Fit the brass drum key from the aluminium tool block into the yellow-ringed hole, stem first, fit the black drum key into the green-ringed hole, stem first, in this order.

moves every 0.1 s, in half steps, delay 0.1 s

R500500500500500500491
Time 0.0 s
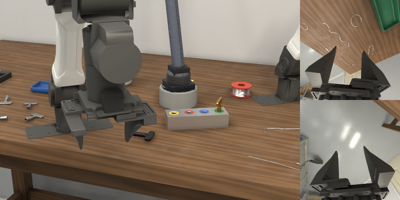C521 R480591432501600500595499531075 L620590479500600499595501532075

R514502504500498500500
R533506510500494500500
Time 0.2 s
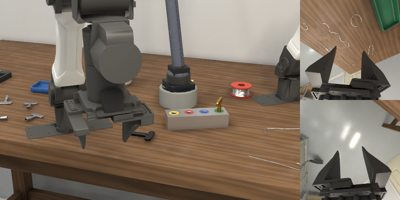C521 R480591432501600500595499531066 L620590479500600499595501532075

R564508524500488500500
R592510537500480500500
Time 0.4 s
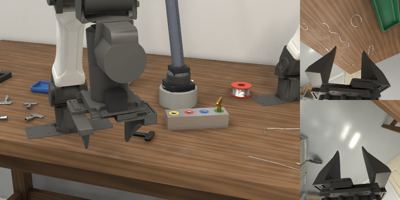C521 R484591434501600500594499535066 L620590479500600499595501532075

R611510552498476502500
R618510561498474502500
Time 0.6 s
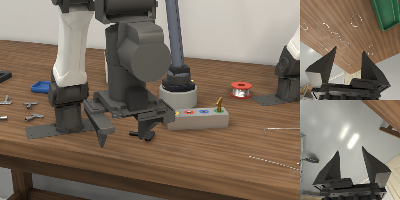C521 R492592438501600500591499542066 L620590479500600499595501532075

R614510570498474502500
R610508576498474502500
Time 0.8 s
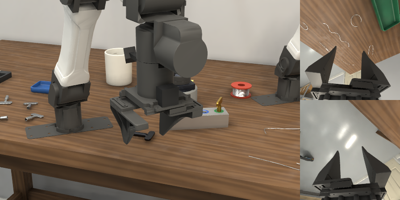C521 R501592443501600500587499550066 L620590479500600499595501532075

R605510583498474502500
R604508589498474502500
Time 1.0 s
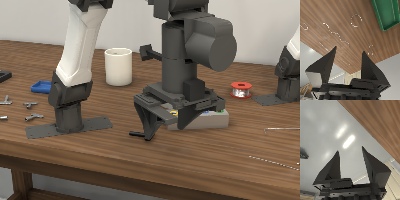C521 R509593450501600500582499557066 L620590479500600499595501532075

R599510597498474502500
R594510602498474502500
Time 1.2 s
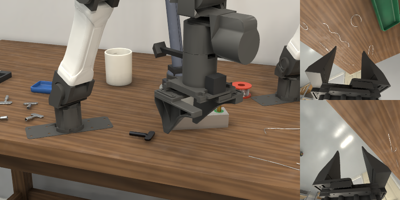C521 R517593458501600500577499564066 L620590479500600499595501532075

R586510607498474502500
R579510612498474502500
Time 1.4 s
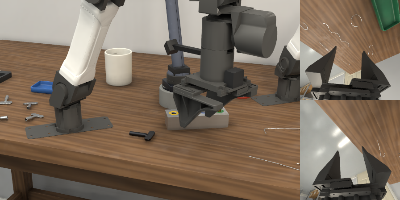C521 R524594466500600500570500571066 L620590479500600499595501532075

R572510618498474502500
R566508621498474500500
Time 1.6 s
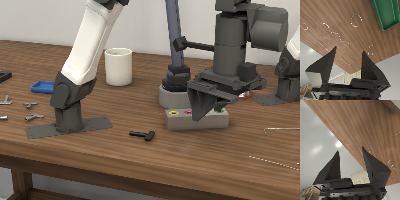C521 R530594476500600500565499576066 L620590479500600499595501532075

R558508624498474500500
R549510627498474500500
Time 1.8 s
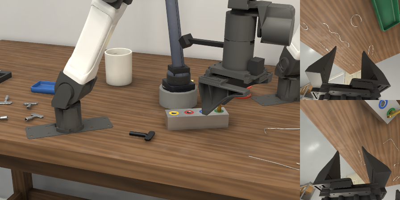C521 R534595486500600501558499582066 L620590479500600499595501532075

R539510628498476500500
R531510627498476500500
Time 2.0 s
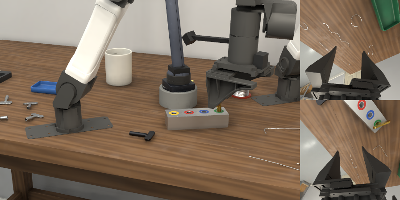C521 R538595496500600501551499586066 L620590479500600499595501532075

R521510613498480500500
R515510596498482500500
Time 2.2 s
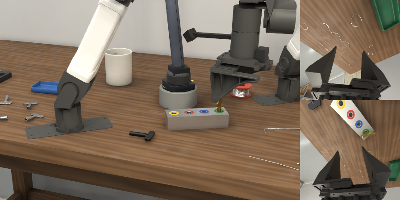C521 R540596506501600501544499590066 L620590479500600499595501532075

R509508574498488500500
R506508553498492500500
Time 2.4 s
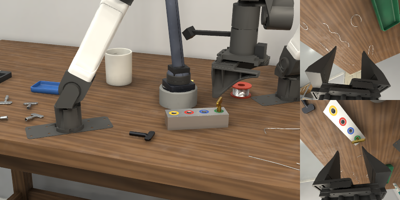C521 R540596513500600501539499592066 L620590479500600499595501532075

R504506533
R504506517
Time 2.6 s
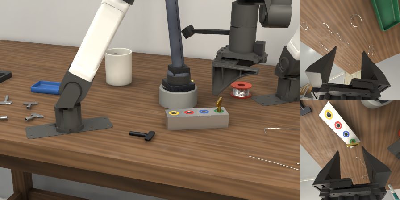C521 R540596516500600501537499593066 L620590479500600499595501532075

hold
hold
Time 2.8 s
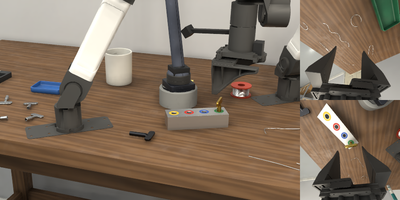C521 R540596517500600501537499593066 L620590479500600499595501532075

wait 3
R504518498498500500500
R508532499498498498500
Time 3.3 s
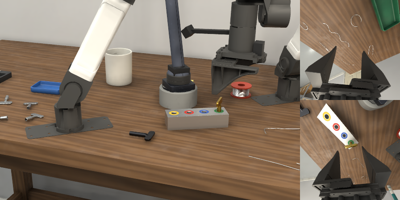C521 R540596517500600501537499593066 L620590479500600499595501532075

R510548499498496498500
R514554498499494494500
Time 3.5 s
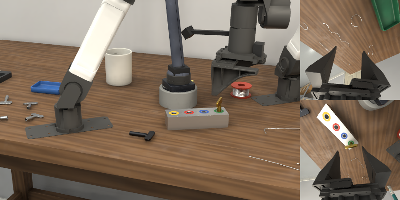C521 R540599518499600501537500593066 L620590479500600499595501532075

R516550498
R517540496
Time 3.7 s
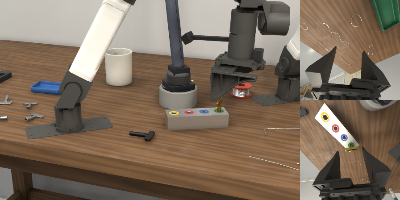C521 R540602518499600501537500593066 L620590479500600499595501532075

hold
hold
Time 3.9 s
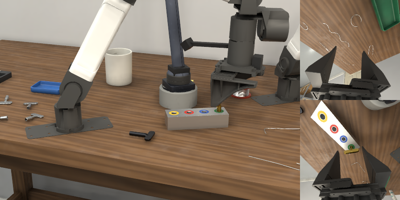C521 R540605518500600500536499593066 L620590479500600499595501532075

R510508497
hold
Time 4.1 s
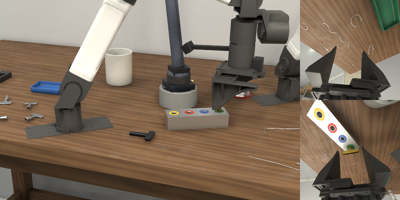C521 R541606518502600501536499593066 L620590479500600499595501532075

hold
hold
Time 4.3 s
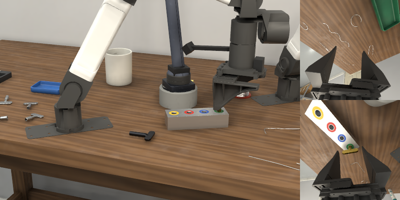C521 R542606518502600501536499593066 L620590479500600499595501532075

hold
R502504498500498500460
R502504498500498500460
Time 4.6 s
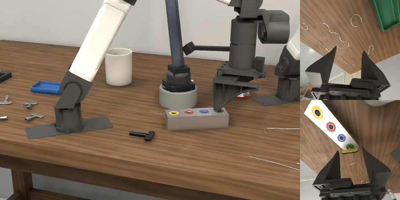C521 R542606518502600501536499593062 L620590479500600499595501532075

R502504498500498500460
R502504498500498498460
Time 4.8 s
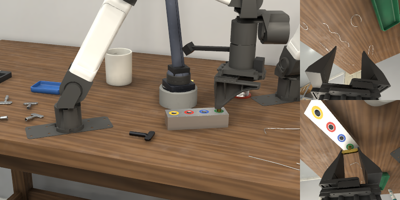C521 R542606517502600501536499593043 L620590479500600499595501532075

R502502498500498498490
R502502498500498498490
R502504498500498500490
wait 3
R502502500
hold
hold
R498484502
R496464503502498500500
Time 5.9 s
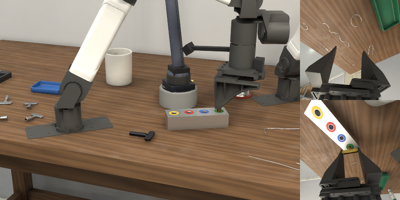C521 R542606517502600501536498593043 L620590479500600499595501532075

R492442503
R486428502502496500500
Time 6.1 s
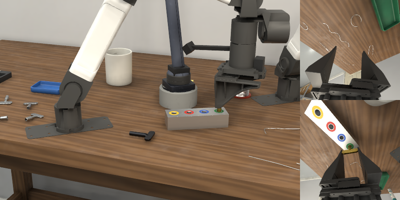C521 R542604518502600501536498593043 L620590479500600499595501532075

R466434500502486502500
R442448499502474502500
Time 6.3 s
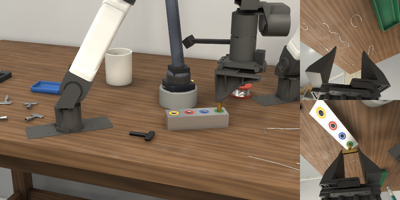C521 R542599518504600501535498594043 L620590479500600499595501532075

R416468496500460504500
R402484492500450502500
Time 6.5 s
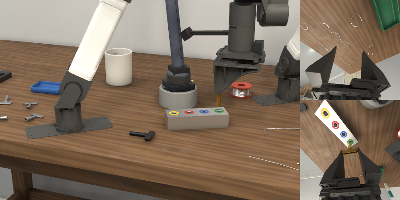C521 R538595517504600501531498595043 L620590479500600499595501532075

R400496490498446502500
R407504487498444500500
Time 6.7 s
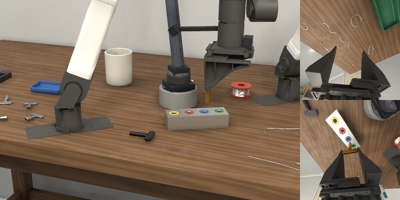C521 R530594517502600501521499598043 L620590479500600499595501532075

R421510488498448498500
R437514488498456496500
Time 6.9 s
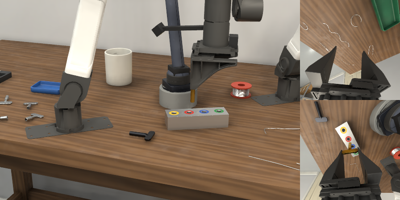C521 R522594516501600501509499600043 L620590479500600499595501532075

R461520491499466494500
R483522494
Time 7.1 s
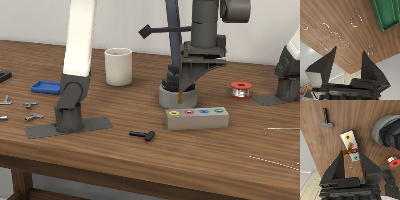C521 R516595515501600501499499600043 L620590479500600499595501532075

R500518496
hold
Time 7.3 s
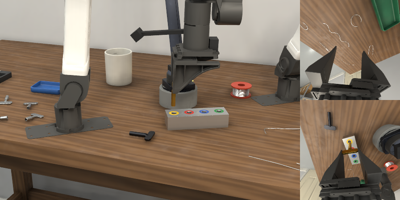C521 R514597515501600501494499600043 L620590479500600499595501532075

hold
hold
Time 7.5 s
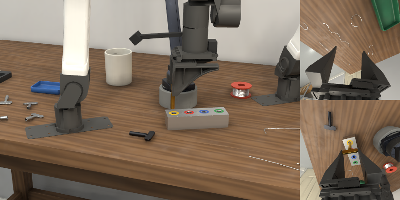C521 R515598515502600501492499600043 L620590479500600499595501532075

hold
hold
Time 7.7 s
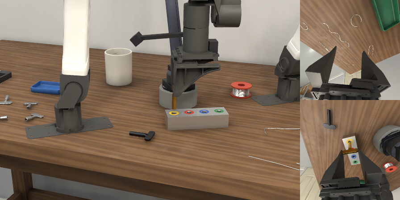C521 R515598515503600501492499600043 L620590479500600499595501532075

hold
R502508496500498500500
R503514494
R505514495
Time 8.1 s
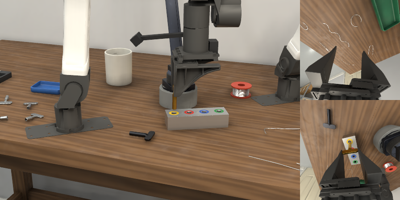C521 R515598515503600501492499600043 L620590479500600499595501532075

R504512497500498500500
hold
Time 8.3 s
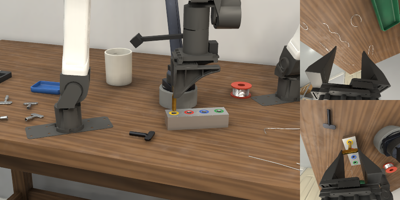C521 R515599514502600501492499600043 L620590479500600499595501532075

hold
hold
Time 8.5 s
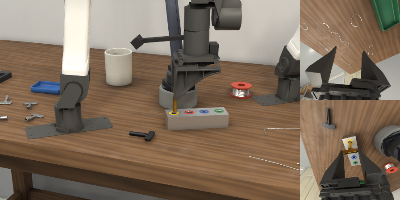C521 R515599514502600501492499600043 L620590479500600499595501532075

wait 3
R500504500
R500506500
R500510498
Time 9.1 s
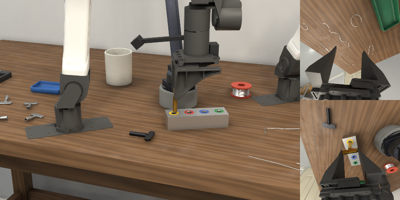C521 R515600514502600501492499600043 L620590479500600499595501532075

R500514498
R502516498
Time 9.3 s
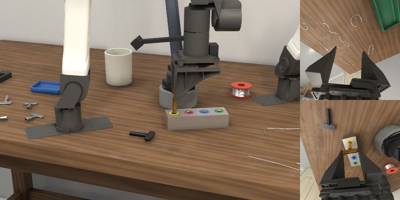C521 R515600514502600501492499600043 L620590479500600499595501532075

hold
hold
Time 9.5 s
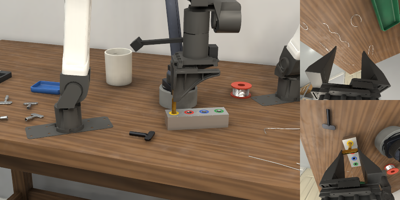C521 R515601514502600501492499600043 L620590479500600499595501532075

hold
hold
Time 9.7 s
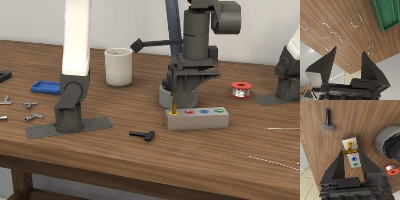C521 R515602514502600501492499600043 L620590479500600499595501532075

hold
R504510500
R504518500498500500500
R504526500
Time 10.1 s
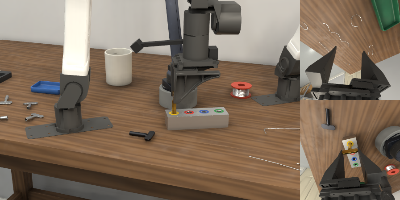C521 R515602514502600501492499600043 L620590479500600499595501532075

R504528500
R504530498498500498500
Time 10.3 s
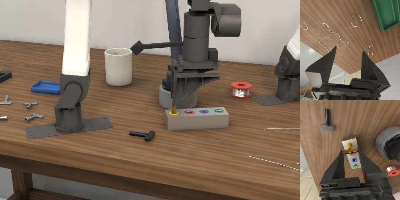C521 R515604515501600501492499600043 L620590479500600499595501532075

R504528498
R506522497
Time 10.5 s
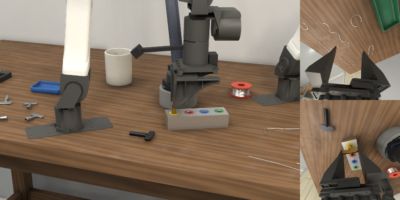C521 R515606515501600501492499600043 L620590479500600499595501532075

hold
hold
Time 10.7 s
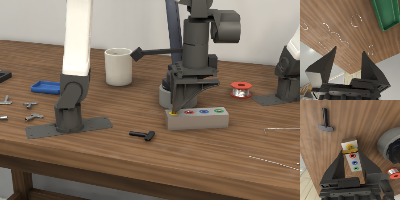C521 R515607515502600501492499600043 L620590479500600499595501532075

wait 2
R504512498498500498517
hold
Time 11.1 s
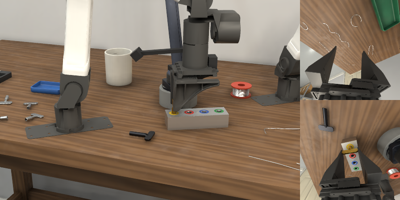C521 R515607515502600501492499600044 L620590479500600499595501532075

hold
hold
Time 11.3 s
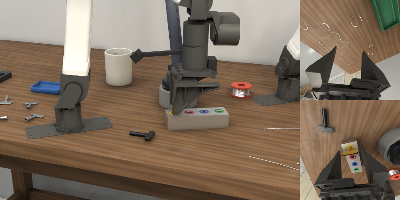C521 R515608515502600501492499600060 L620590479500600499595501532075

hold
R504502498
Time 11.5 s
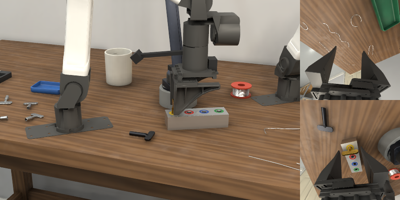C521 R515608515502600501492499600060 L620590479500600499595501532075

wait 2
R500478496498502502506
R497454492500504504500
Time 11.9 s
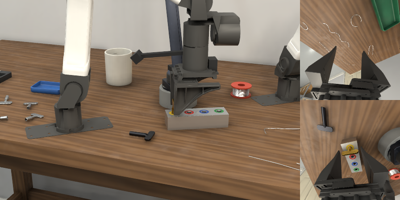C521 R515608515502600501492499600066 L620590479500600499595501532075

R484444484500512514500
R462450477503522529500
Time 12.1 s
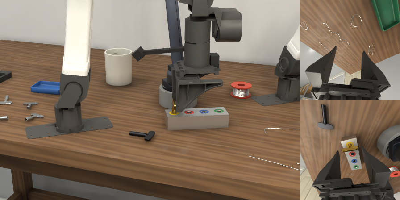C521 R517604514503600501493499600066 L620590479500600499595501532075

R447462471503528541500
R437474468506532549500
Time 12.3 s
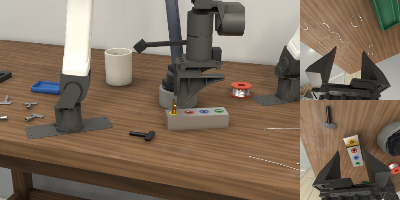C521 R515601511497600501499499600066 L620590479500600499595501532075

R436482466506534551500
R436490464508534551500
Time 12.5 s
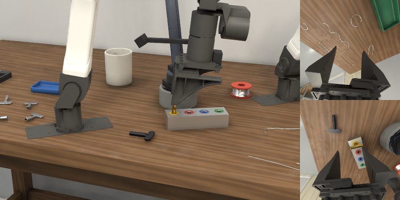C521 R512600508486599503507498600066 L620590479500600499595501532075

R434500462508532549500
R434510460510530548500
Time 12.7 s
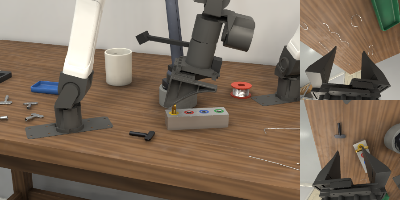C521 R508600504475597505516499599066 L620590479500600499595501532075

R444526463509524539500
R458540467509520529500
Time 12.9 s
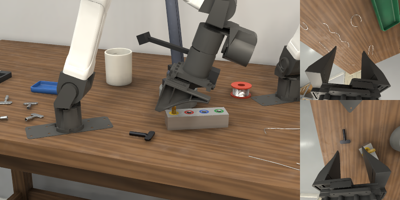C521 R503602501465593510524499597066 L620590479500600499595501532075

R471554476506512519500
R484562484505506511500
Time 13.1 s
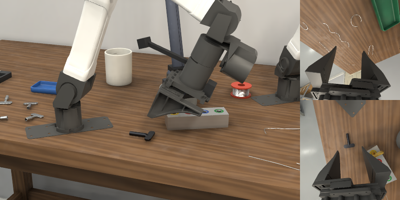C521 R500605499459590514529499596066 L620590479500600499595501532075

R497560492
R505552495
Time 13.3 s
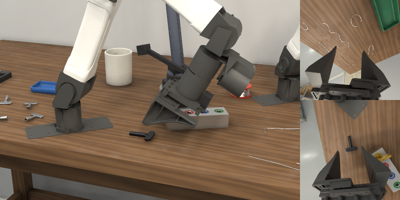C521 R499609498456588515530499595066 L620590479500600499595501532075

R509538495
hold
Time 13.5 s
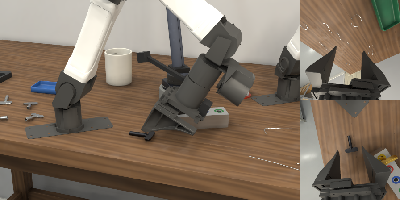C521 R499612498456588515530498595066 L620590479500600499595501532075

hold
hold
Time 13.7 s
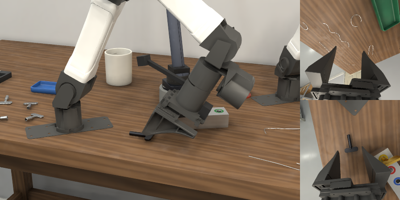C521 R499613498457589515530498595066 L620590479500600499595501532075

hold
R502504498
hold
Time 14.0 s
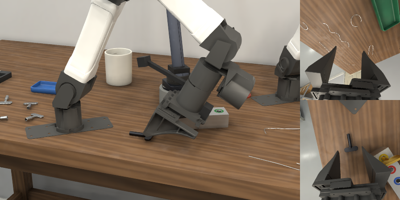C521 R499613498457589515530498595066 L620590479500600499595501532075

hold
R500516500500496500500
R498526502
R496532502500494500500
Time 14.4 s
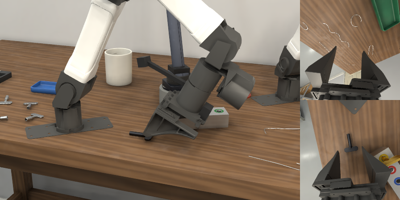C521 R499614498456589515529498596066 L620590479500600499595501532075

R498530500
hold
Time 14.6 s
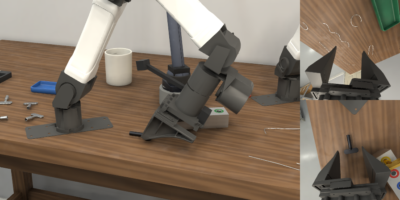C521 R498616499456588515529498596066 L620590479500600499595501532075

hold
hold
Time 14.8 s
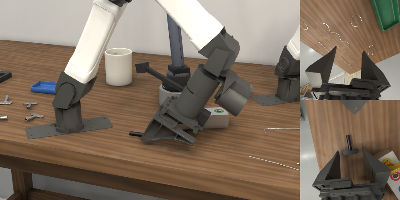C521 R498617499456589515528498596066 L620590479500600499595501532075

hold
hold
hold
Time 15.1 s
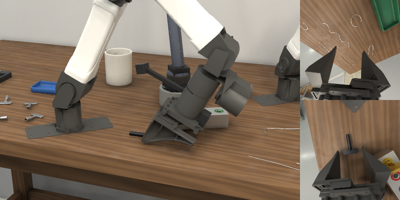C521 R499617499457589514528498596066 L620590479500600499595501532075

hold
R502510496
R504514497498496500500
hold
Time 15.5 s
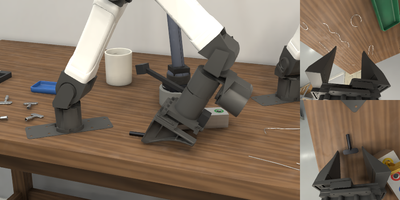C521 R499618499456589514528498596066 L620590479500600499595501532075

hold
hold
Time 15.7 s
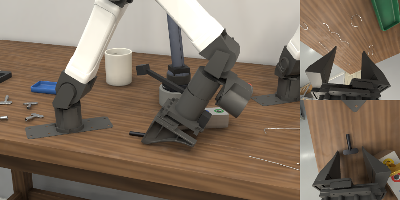C521 R498618499456589514528499596066 L620590479500600499595501532075

R504510497498498498460
R504510497500498498460
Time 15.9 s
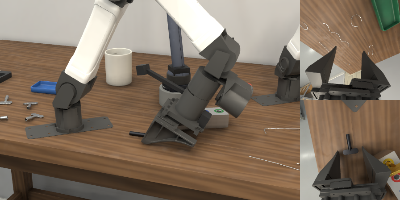C521 R498618499456588514528499596051 L620590479500600499595501532075

R504510497498498498460
R506510497498498496490
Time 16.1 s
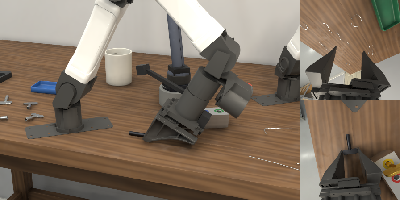C521 R498618499455588514527499596043 L620590479500600499595501532075

R506510497498498496490
R506510497498498496490
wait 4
R506484497
R508460497501498494500
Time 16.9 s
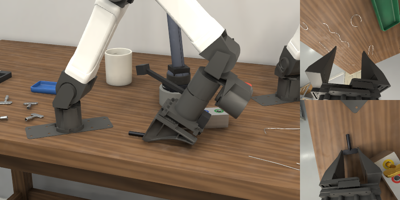C521 R498618499455588514527499596043 L620590479500600499595501532075

R523446497506498481500
R530444502514496471500
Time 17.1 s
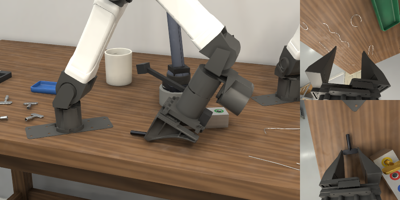C521 R501615498460590513527498596043 L620590479500600499595501532075

R534458506520492466500
R537474509523490460500
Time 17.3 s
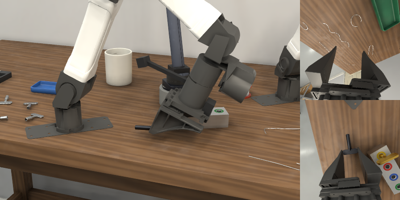C521 R503611498467593515526494596043 L620590479500600499595501532075

R543484507523488456500
R554490505522486450500
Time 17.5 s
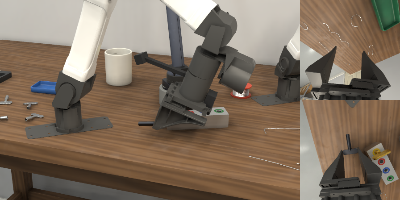C521 R505609498474595519524487596043 L620590479500600499595501532075

R560490503519484446500
R566490502517482444500
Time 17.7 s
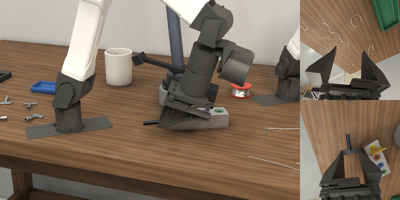C521 R508609498485596523520480596043 L620590479500600499595501532075

R568488502515480443500
R568486502513478443500
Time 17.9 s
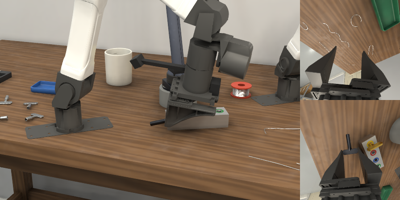C521 R512608498496597525513475596043 L620590479500600499595501532075

R568484502511478443500
R566480504509478443500
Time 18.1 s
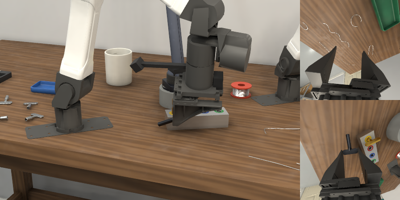C521 R516607498507596528506472596043 L620590479500600499595501532075

R568478508507476442500
R567476514505476442500
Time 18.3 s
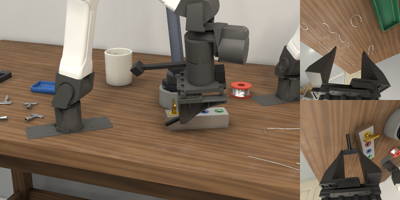C521 R520605498517594530498470595043 L620590479500600499595501532075

R566474518505474442500
R566472520503474442500
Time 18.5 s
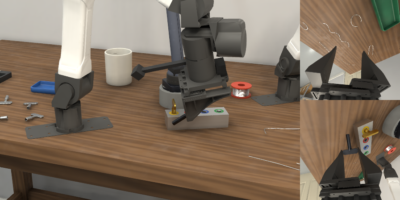C521 R524604500527591532490470595043 L620590479500600499595501532075

R566470524503474442500
R565468528501472442500
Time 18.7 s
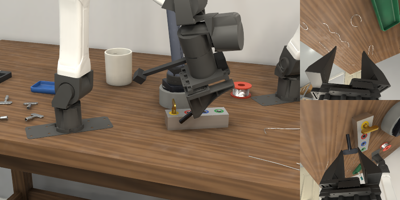C521 R527602501536587534481471594043 L620590479500600499595501532075

R563464532501472442500
R558462535501472442500
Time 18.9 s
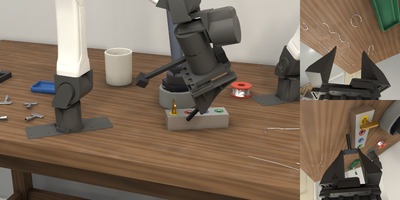C521 R530600503544582536472474592043 L620590479500600499595501532075

R556460539501472442500
R553458543501470442500
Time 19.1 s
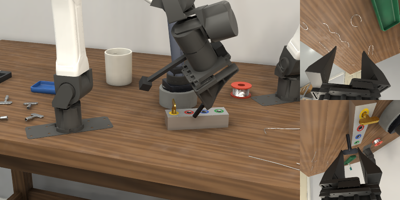C521 R533598506551576539464477591043 L620590479500600499595501532075

R551454544499470441500
R549452546499470441500
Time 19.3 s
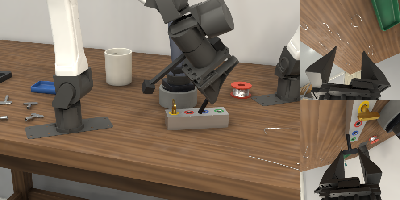C521 R535596509557570543456482588043 L620590479500600499595501532075

R543450545499470441500
R537450543499470443500
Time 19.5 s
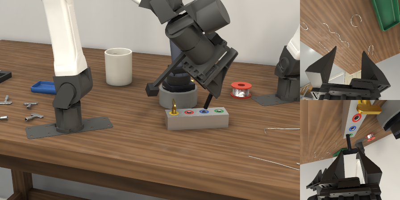C521 R537594512562563547449487585043 L620590479500600499595501532075

R532458538498472447500
R526470533498476453500
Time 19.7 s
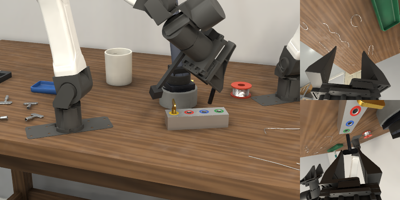C521 R539591515566556550443493582043 L620590479500600499595501532075

R521494527498480464500
R518516518
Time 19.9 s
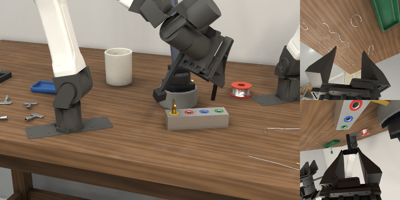C521 R539591517567551554439497579043 L620590479500600499595501532075

R515524510
R513522506
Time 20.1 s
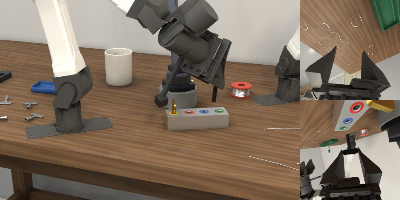C521 R539594518568549555437499578043 L620590479500600499595501532075

hold
R512500501
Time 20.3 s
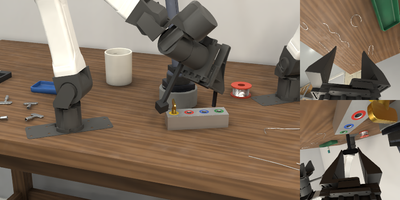C521 R539596519568548555437500578043 L620590479500600499595501532075

hold
hold
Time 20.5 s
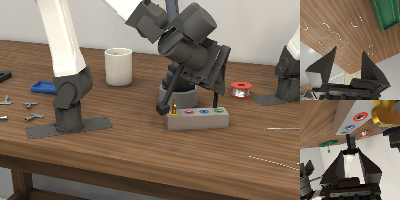C521 R540596518569547555437501578043 L620590479500600499595501532075

R506494503
hold
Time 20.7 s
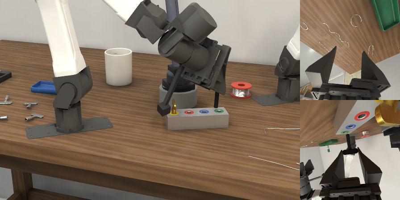C521 R540596518569547555437502578043 L620590479500600499595501532075

hold
R510494501497496494500
R514494498495498493500
R519494496493498493500
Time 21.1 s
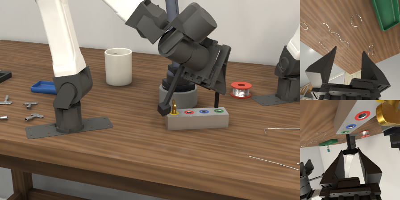C521 R540596518569547555437502577043 L620590479500600499595501532075

R519492494491500491500
R517494492
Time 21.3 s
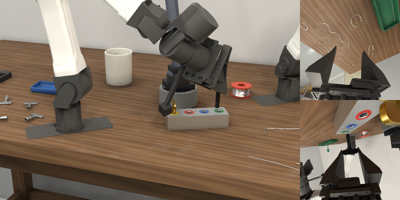C521 R541596519569547555436503577043 L620590479500600499595501532075

hold
hold
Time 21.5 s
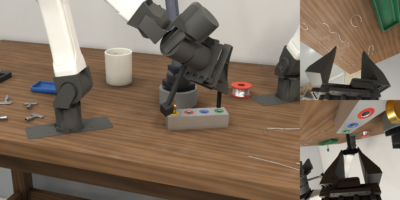C521 R542596518570547554437505577043 L620590479500600499595501532075

R509496495497500496500
hold
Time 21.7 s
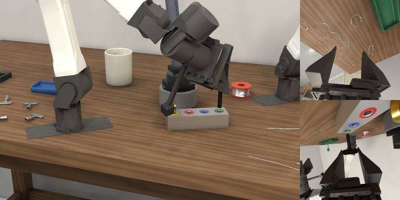C521 R542596518570547554437505577043 L620590479500600499595501532075

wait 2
R504500497
R501504494498500498500
R501506494
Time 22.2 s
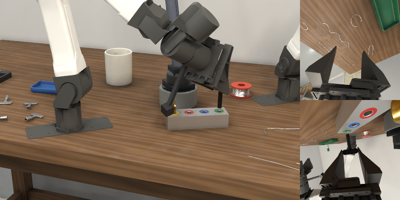C521 R542596518570547554437505577043 L620590479500600499595501532075

hold
R502502498498498496500
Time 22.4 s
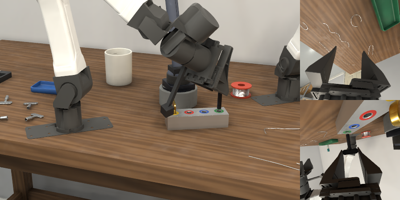C521 R542597517570547554437505578043 L620590479500600499595501532075

hold
hold
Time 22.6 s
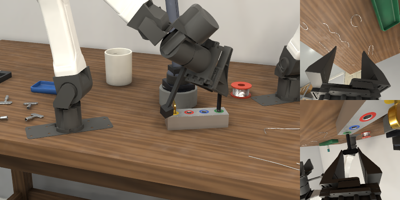C521 R542597517570547554437505578043 L620590479500600499595501532075

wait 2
R504498500
R504502500
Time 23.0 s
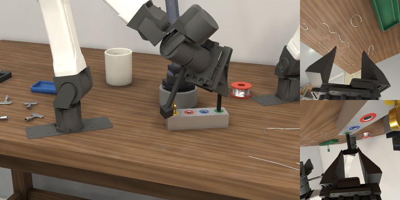C521 R542597517570547554437505578043 L620590479500600499595501532075

R504504500
R504506500
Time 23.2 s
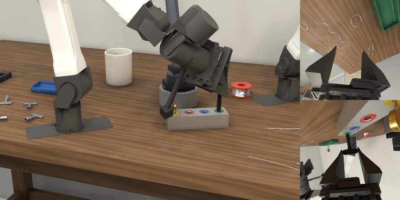C521 R541598517570547554437505578043 L620590479500600499595501532075

R504508500498498496500
R504510500
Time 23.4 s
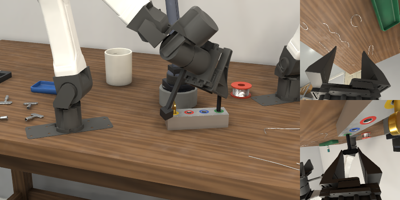C521 R542599517570547554437505577043 L620590479500600499595501532075

hold
hold
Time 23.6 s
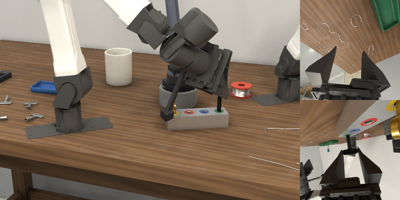C521 R542599518570547554437505577043 L620590479500600499595501532075

hold
hold
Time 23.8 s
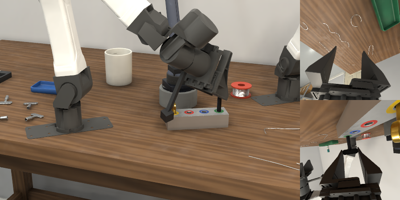C521 R542600518570547554437505577043 L620590479500600499595501532075

hold
R502508498500500500500
R502516498500498502500
R502522498
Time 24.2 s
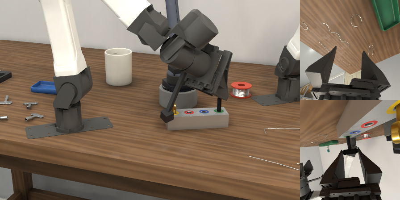C521 R542600518570547554437505577043 L620590479500600499595501532075

R502524498
R502526498
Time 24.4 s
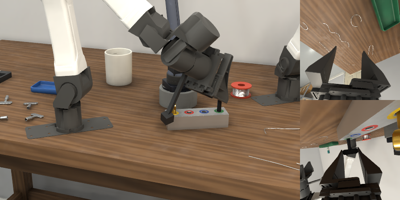C521 R542602517569548555436504577043 L620590479500600499595501532075

R502524498
R502518498
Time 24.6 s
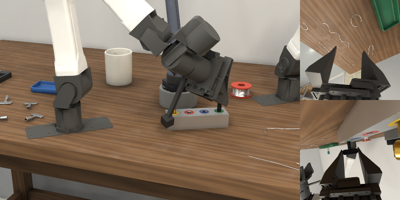C521 R542604518569548555436504577043 L620590479500600499595501532075

hold
hold
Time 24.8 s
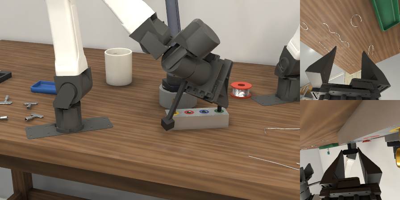C521 R542605518569547555436504577043 L620590479500600499595501532075

hold
hold
R500506496498502500517
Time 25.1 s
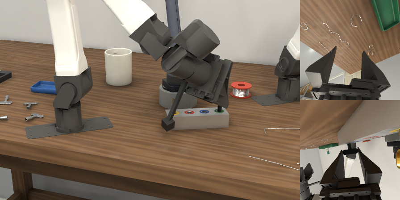C521 R542605518569547556436504576043 L620590479500600499595501532075

hold
hold
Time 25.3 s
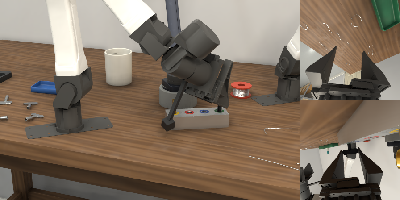C521 R542605518569547556436503576060 L620590479500600499595501532075

R503502494
R501492492
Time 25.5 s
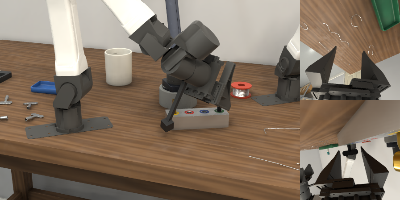C521 R542605518569547556436503577060 L620590479500600499595501532075

R496474485
R487448476
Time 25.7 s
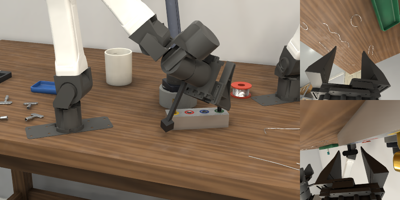C521 R542605517569547555436503577060 L620590479500600499595501532075

R474426469
R459422473500496504500
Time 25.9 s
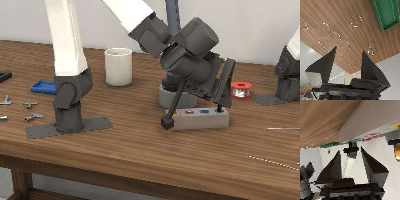C521 R542600515571546553438506578060 L620590479500600499595501532075

R446432481
R442450493
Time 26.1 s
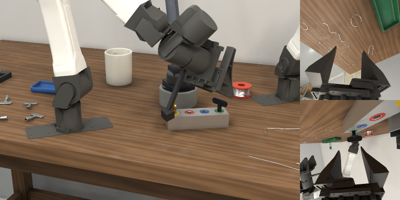C521 R541592511573545552439509578060 L620590479500600499595501532075

R445470501
R455484509
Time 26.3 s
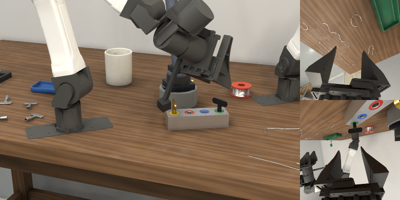C521 R538588509572545552438509578060 L620590479500600499595501532075

hold
hold
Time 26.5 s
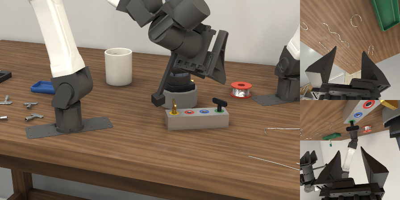C521 R535586509571547553437507578060 L620590479500600499595501532075

hold
R493498505502496500500
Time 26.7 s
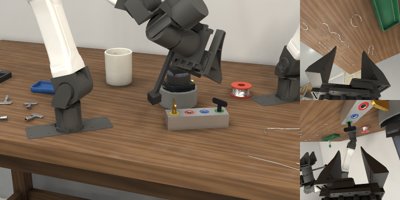C521 R534587510570548554437505577060 L620590479500600499595501532075

hold
R498496504
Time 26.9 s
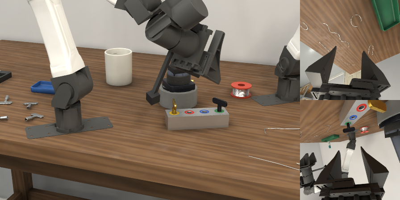C521 R534587510569548554437504577060 L620590479500600499595501532075

hold
hold
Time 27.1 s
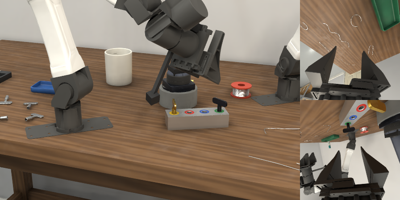C521 R534587510569548554437505577060 L620590479500600499595501532075

hold
hold
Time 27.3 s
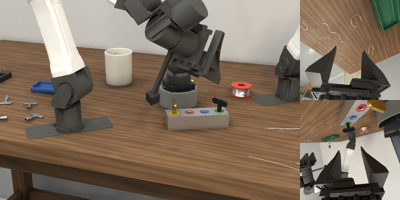C521 R534587510569548554436505577060 L620590479500600499595501532075

hold
hold
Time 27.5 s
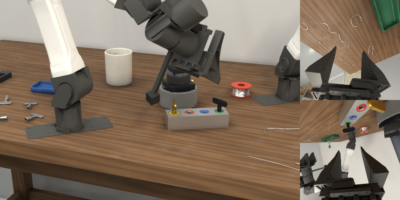C521 R534587510569548554436505577060 L620590479500600499595501532075

hold
hold
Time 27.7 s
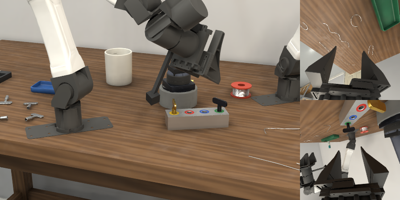C521 R534587510569548554436505577060 L620590479500600499595501532075

done
